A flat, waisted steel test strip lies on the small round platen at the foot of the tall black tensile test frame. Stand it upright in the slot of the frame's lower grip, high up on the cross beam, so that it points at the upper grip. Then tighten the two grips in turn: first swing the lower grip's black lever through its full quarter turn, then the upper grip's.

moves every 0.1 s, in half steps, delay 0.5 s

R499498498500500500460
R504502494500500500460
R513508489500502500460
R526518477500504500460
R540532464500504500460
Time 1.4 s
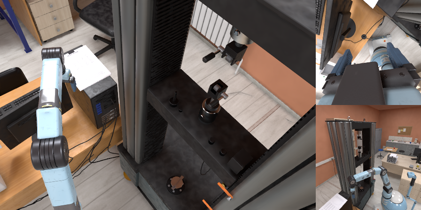C556 R400781457500600500599500490094e418729347

R554544450500506500500
R563554442500508500500
R566558438500508500500
R570558437500508500500
R568560438500508500500
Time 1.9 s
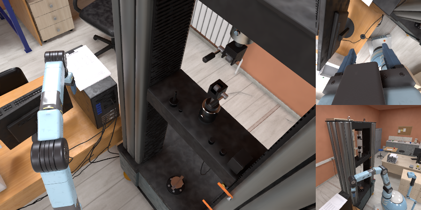C556 R404785453500600500599500488066e419728345

R568562438500508500500
R567562440500508500500
R569562440499508498500
R568564442499508498500
R569566444500508500500
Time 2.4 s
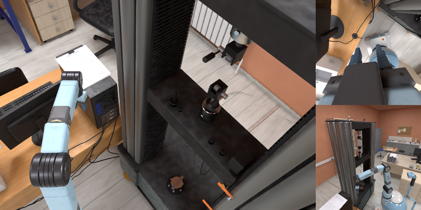C556 R421800438500600500598500481040e423723330

R569566446500508500500
R571566445500508500500
R571568450500508500500
R571568452499508498500
R572568453499508498500
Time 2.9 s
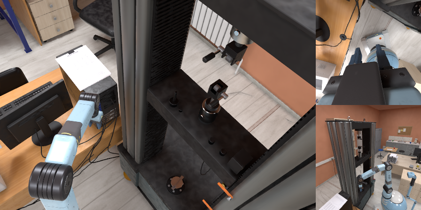C556 R440819422500600500596500473040e426721319

R573568455500508500500
R574570459500508500500
R575572461499508498500
R576570465501508497500
R577570466502508499500
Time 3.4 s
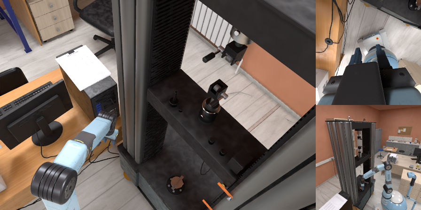C556 R459838408500600500594500466040e429721318

R579572470500508500500
R578572475499508498500
R580572478499508498500
R580572480500508500500
R582572484502508499500
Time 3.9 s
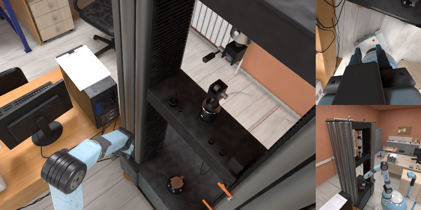C556 R479858397500600500591500459040e435723328

R581572488502508499500
R583572492499508498500
R583572494499508498500
R583570499502508499500
R584570502502508499500
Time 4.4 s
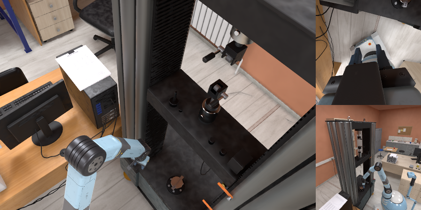C556 R501879391499600500588500452040e449730346

R583570505500508500500
R583570509500508500500
R584570513501508497500
R584570513501508497500
R583568516502508499500
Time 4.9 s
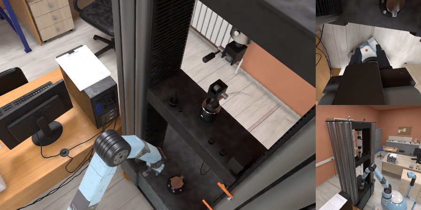C556 R524899390500600500584500446040e471744360

R584568519502508499500
R583568522500508500500
R581568523499508498500
R576564520501506497500e545584523
R567556518
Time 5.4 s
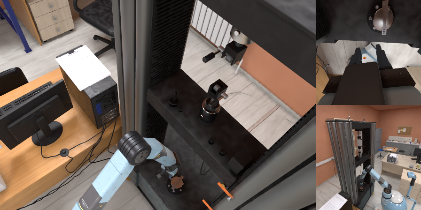C556 R547919393500600500580500440040e492763369

R550542513
R533524509
R517510506
R507502502
hold
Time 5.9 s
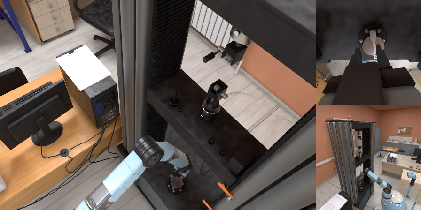C556 R568938398500600500576500435040e507786375

hold
hold
hold
R500496500
R500494500
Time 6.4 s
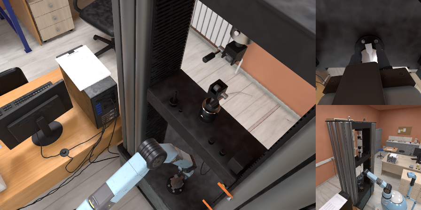C556 R575944400500600500576500435040e512796376

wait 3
R499508498
R500520500
R500534500
R500540500
R500536500
R500526500
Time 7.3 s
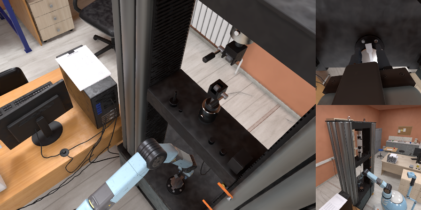C556 R575943400500600500576500435040e512795376

R502512499
hold
R500496500
R500496500500500500460
hold
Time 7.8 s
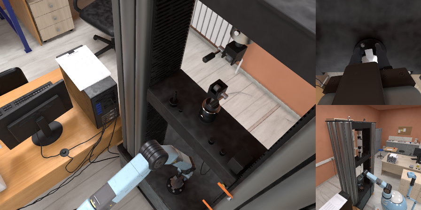C556 R575952400500600500576500435040e515802377

hold
R499498498
hold
hold
R500496500
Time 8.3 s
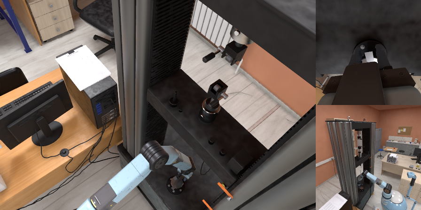C556 R575954400500600500576500435036e516804377

R499486498
R497474497
R496456495
R494444496
R497448497
R497466497
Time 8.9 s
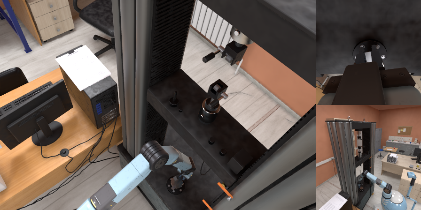C556 R575954400500600500576500435019e516804377

R497482499
hold
hold
hold
R496488495
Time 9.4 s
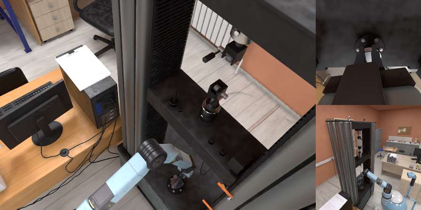C556 R574943399500600500576500435019e512795376

R489474489500502500500
R480454480502502499500
R470438473504502499500
R461420466503504497500
R455410461503504497500
R453406460503504497500
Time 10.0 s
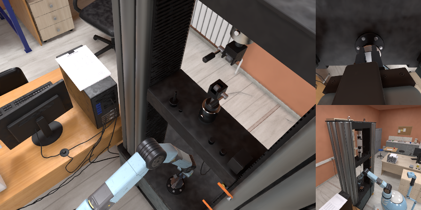C556 R573940399500600500576500434019e512793375

R454406458503504497500
R453406460503504497500
R453406460504504499500
R453406460502504499500e430422456
R454404458503506497500e424426456
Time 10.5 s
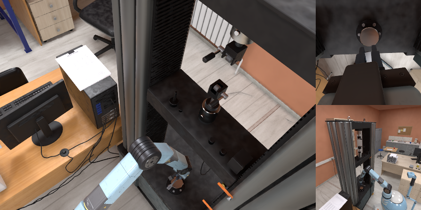C556 R564921390504600503574500432019e504773368

R455404459503506497500
R457404459503504497500
R456404463503502497500
R459402464505504496500
R462400467504504494500
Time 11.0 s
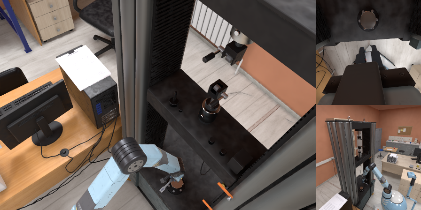C556 R551896380507600507571500429019e487750355

R465398469504504494500
R468398472506504493500
R470396473506502493500
R474392476506502493500
R477392479508504493500
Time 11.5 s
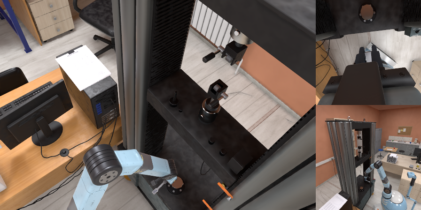C556 R539871369512599511568500426019e465732338

R483390483507502491500
R486390486509502490500
R490388491509502490500
R493386494511502489500
R497386499510502488500
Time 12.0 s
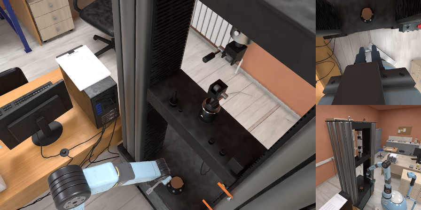C556 R531842362519597516566500424019e441721314

R502386499512500487500
R505386502512500487500
R503386503511502485500
R503386503513502484500
R504384500513500484500
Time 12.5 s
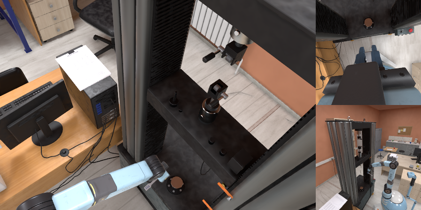C556 R528812360529593524564500423019e424720291

R505384502513500484500
R503384503514500482500
R505384502516500481500
R505384502516500481500
R504384505516500481500
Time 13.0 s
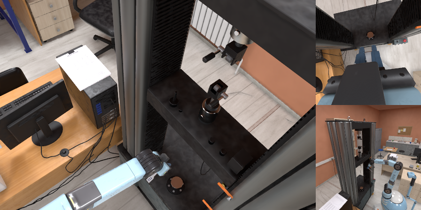C556 R529782360541585534563500422019e414722278

R503382503516500481500
R505382502516500479500
R506382504517500478500
R506380504519500478500
R508382505519500478500
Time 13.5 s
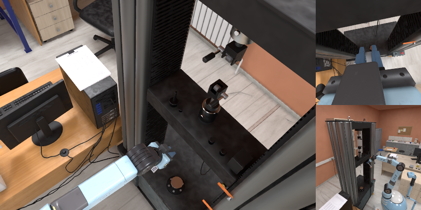C556 R530750361555571544563500422019e409724271

R511380507521500475500
R515382511522500473500
R518382513524500472500
R521382516524500472500
R524386519525500469500
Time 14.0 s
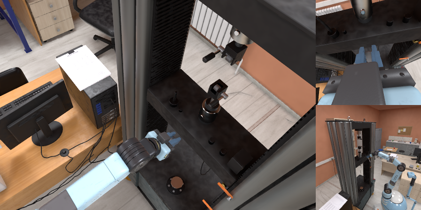C556 R531718362567551554563500422019e407725269

R526390522525500469500
R527394520525502469500
R529400521525502469500
R530404523525500469500
R530406523525500469500
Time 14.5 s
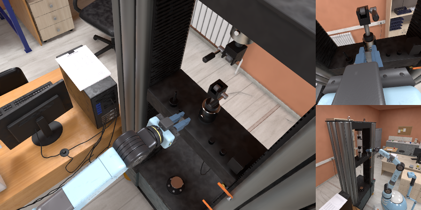C556 R536687366576522562563500423019e410724271

R528412524523500470500
R527424522522500473500
R521444516516500481500
R512464510510500488500
R506482504506500493500
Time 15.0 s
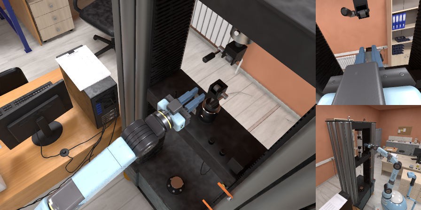C556 R543659372577486562563500422019e418722278

hold
hold
hold
hold
hold
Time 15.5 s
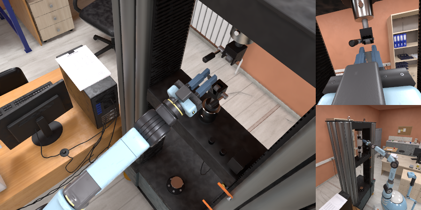C556 R548644376572464559563500422019e429721283

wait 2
R508500505
R516500513
R523498521
R526496522
R528498524498500501500
R524498523
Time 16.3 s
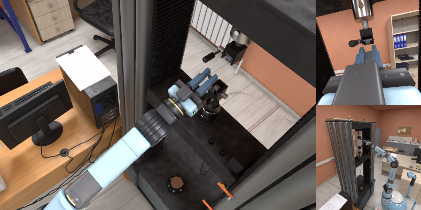C556 R548644376572463559563500422019e429721284

R521500516497500503500
R515500511496500506500
R514502510494500507500
R514504510494500507500e499498532
R519506510493500509500e495498544
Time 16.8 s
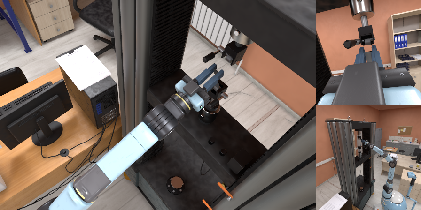C556 R554644382572464559563500422019e435720289

R512502510493500509500e494498547
R503498507494500507500e501500525
R501496502494500507500e512502504
R507500502496500506500e520502497
R508502505496500506500e523502498
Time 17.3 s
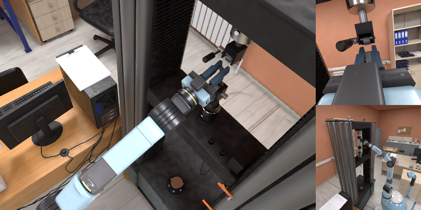C556 R559645385574470561563500423019e438720296

R511504507495500508500e527504498
R512504508492500512500
R514508510491500510500
R514510508491500510500
R511510507491500510500
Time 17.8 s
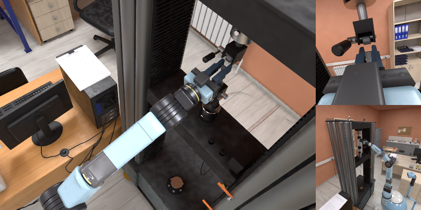C556 R561646388575479562564500423019e440720301

R512510508493502509500
R509510507495502508500
R507510506495500508500
R508508503
R505506502497500503500
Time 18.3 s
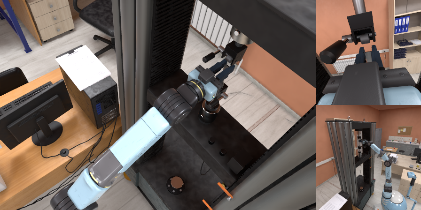C556 R564649390577491563564500423019e448722301

R503502501
hold
hold
R500498500
hold
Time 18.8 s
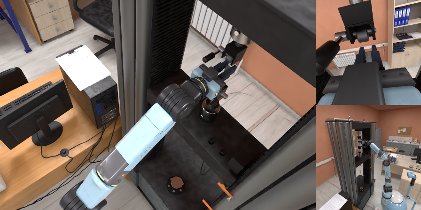C556 R567652392578500563563500422019e454723302

hold
hold
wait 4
R500498500500500500515
hold
hold
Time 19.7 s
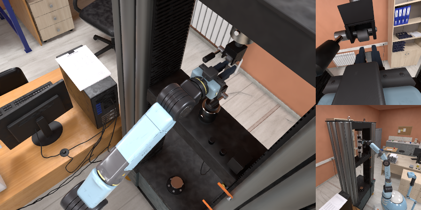C556 R567652392578501563563500422019e455723302

hold
R499496498500500500508
R495498493
R489502487
R476502477
R465504470e421486506
R461508466e404486528
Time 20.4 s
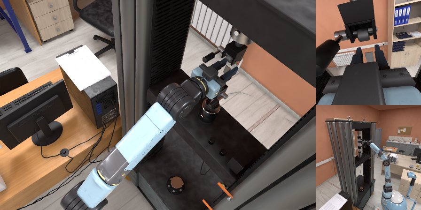C556 R567652392578501563563500422034e455723303

R468514467499500503500e406492544
R477522462e413496552
R476524464
R491538454
R497550454499500503500e445506536
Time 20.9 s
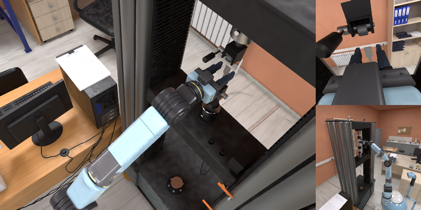C556 R562653388578501563563500422040e444721302

R503552463e458506535
R505550479e467506532
R504546488e475506529
R503542497e478506527
R504532499e485506523
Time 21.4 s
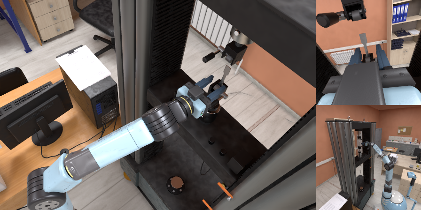C556 R556661378578502563563500422040e422720313

R502520499500500500460e491504516
R500510500
R500504500
hold
hold
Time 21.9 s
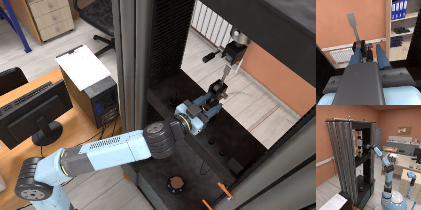C556 R557674372578503563563500422040e413722322

hold
hold
hold
hold
R501496497
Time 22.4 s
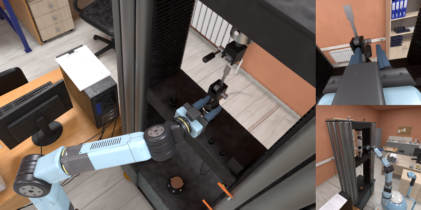C556 R557678372578503563563500422040e412722324

R502488499497500503500
R503476501496500506500
R508462503496500506500
R512450510497500503500
R521448516495500504500
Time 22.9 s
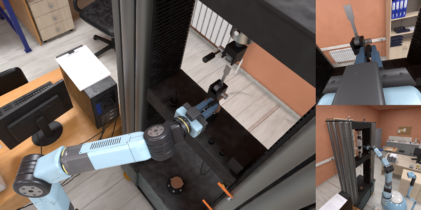C556 R557678373578503563563500422018e412722324

R524456519496498506500
R524472519499500503500
R523484517502500499500
R518490514
R514490510501500497500
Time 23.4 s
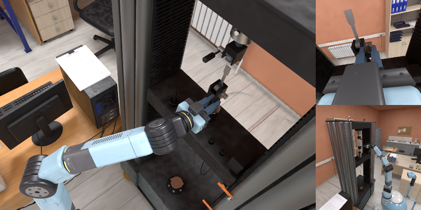C556 R558673373578513562562500422018e418722323

R512484508
R510482509503500497500
R510480509503500497500
R513482512503500497500e514504525
R518484513503500497500e520506529
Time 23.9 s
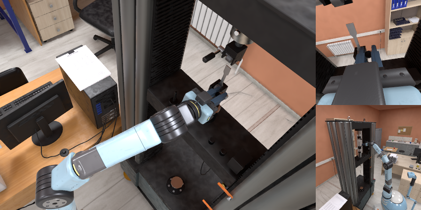C556 R561666376576519562563500422018e431720314

R522484517502500499500e527510550
R527484520500502500500e540516566
R529486521500500500500e543516556
R527490520500500500500e539514541
R527494520502500499500
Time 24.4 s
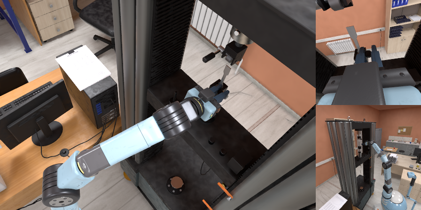C556 R563665377576522561563500422018e435721316

R526496518
R524500519
R526502518501502497500
R526504518
R526506518
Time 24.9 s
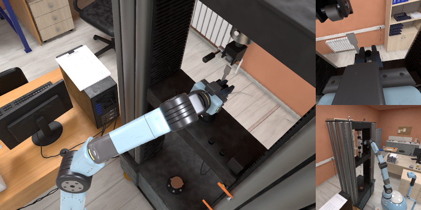C556 R567663380575527561563500423018e445724329

R521506516
hold
hold
R514506510
R508506505502500499510
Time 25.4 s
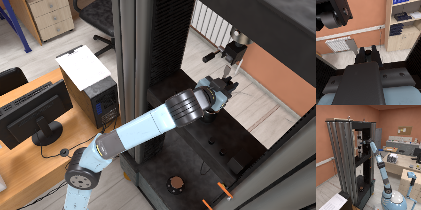C556 R570662383575527560563500422018e451726333

R508506503502500499508
hold
hold
R497496499
R490494491
R482496486
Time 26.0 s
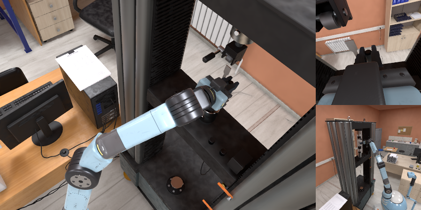C556 R570662383575527560563500422018e451726333

R468494472501500497500
R459492466503500497514e440476433
R457486471504500494500e449478417
R462482484504500494500e463484414
R454472509505500492500e479490416
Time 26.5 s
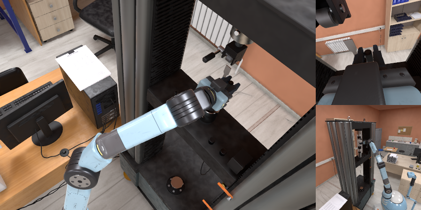C556 R570663383575526561563500422026e449726332

R446458521509500490500
R441452531509500490500
R446452531509500490500
R458452525507500491500
R475452514506500493500
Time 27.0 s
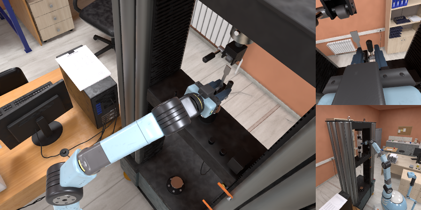C556 R561661378576521561563500422036e436721315

R489452511502500495500
R498452505502500495500
R501460502
R504472499501500497460
R503482501
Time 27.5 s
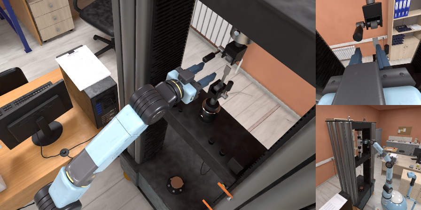C556 R547649384577510562563500422040e435720302

R503490501502500499500
hold
hold
hold
hold
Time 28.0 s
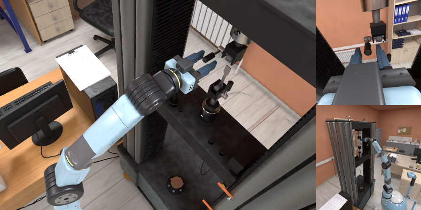C556 R545639386578506563563500422040e437721318

hold
hold
hold
R500494496
hold
hold
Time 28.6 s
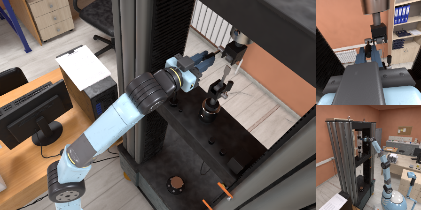C556 R546638386578505563563500422018e437722320

R500502494502500499500
R502514495503500497500
R507532497505500496500
R514546503503500497500
R521552509501500497500
R527552515501500497500
R535548523502502499500
R540542527501500497500
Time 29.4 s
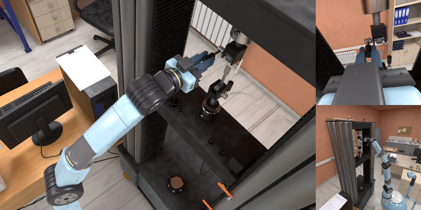C556 R546639386578502563563500422018e435721316

R544534530500500500500
R541524529501500502500
R534512521499502498500
R525506514
R522504513498502501500
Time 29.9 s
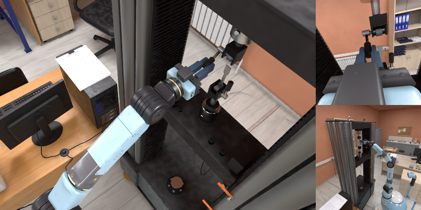C556 R549648389578492563563500422018e436720297

R521500511
R522498513498502501500
R519496512
R519496510
R516494509
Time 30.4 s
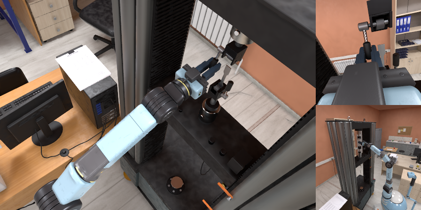C556 R556653395577487563564500423018e435720304

R516494509
hold
hold
R510494503
R504494499500502500510
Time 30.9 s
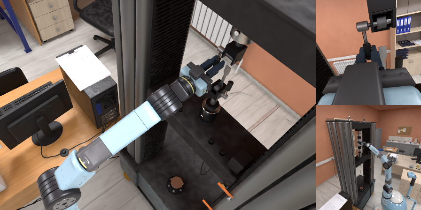C556 R559653397577487563563500423018e434720314

R503494497500502500508
hold
hold
R497498499
R491496493
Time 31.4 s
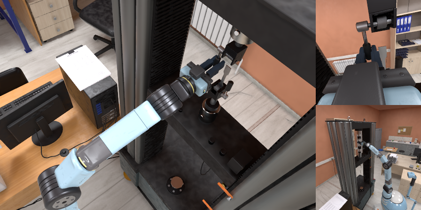C556 R559653397577488563564500423018e434720314

R486498486
R483500483
R480500482
R478498481
R477496479
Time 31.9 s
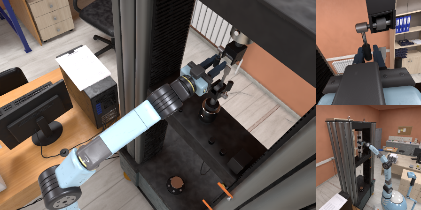C556 R559653397577488562563500422026e434720314

R466500472500500500540
R453506460499500503540
R439506446497500503540
R429512443496500506540e472512410
R427514442496498506540e467514414
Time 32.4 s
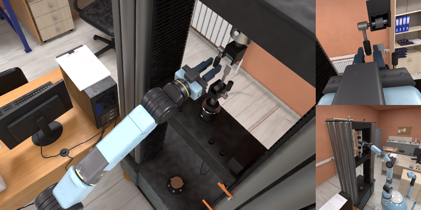C556 R555653393577488562563500422026e436720298

R437514447496498506540e464514432
R449512462495500504535e468512450
R467508474497500503500
R481502484
R491500493
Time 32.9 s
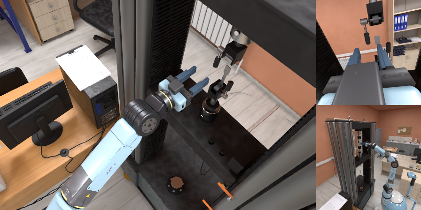C556 R541655382578491562563500422050e431722279

hold
hold
hold
R502498499
hold
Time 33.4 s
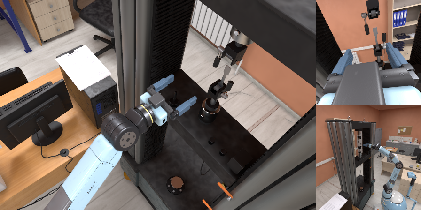C556 R529658372578495563563500422094e424724266

R503500501
hold
hold
hold
hold
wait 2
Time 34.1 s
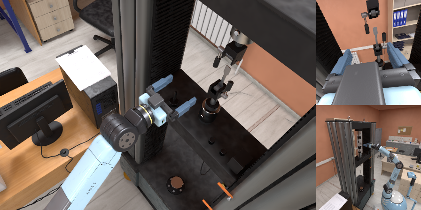C556 R528658372578495563563500422094e424725266

hold
hold
hold
hold
hold
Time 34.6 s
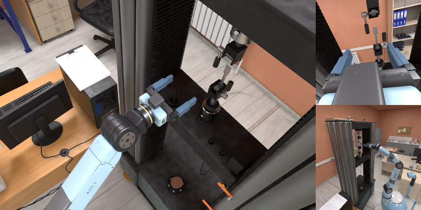C556 R529658372578495563563500422094e424725266

hold
hold
hold
hold
hold
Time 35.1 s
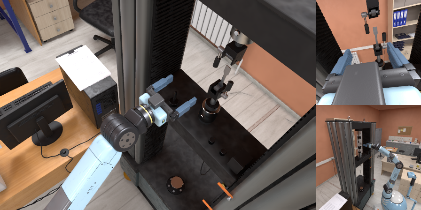C556 R529658372578495563563500422094e424725266

done
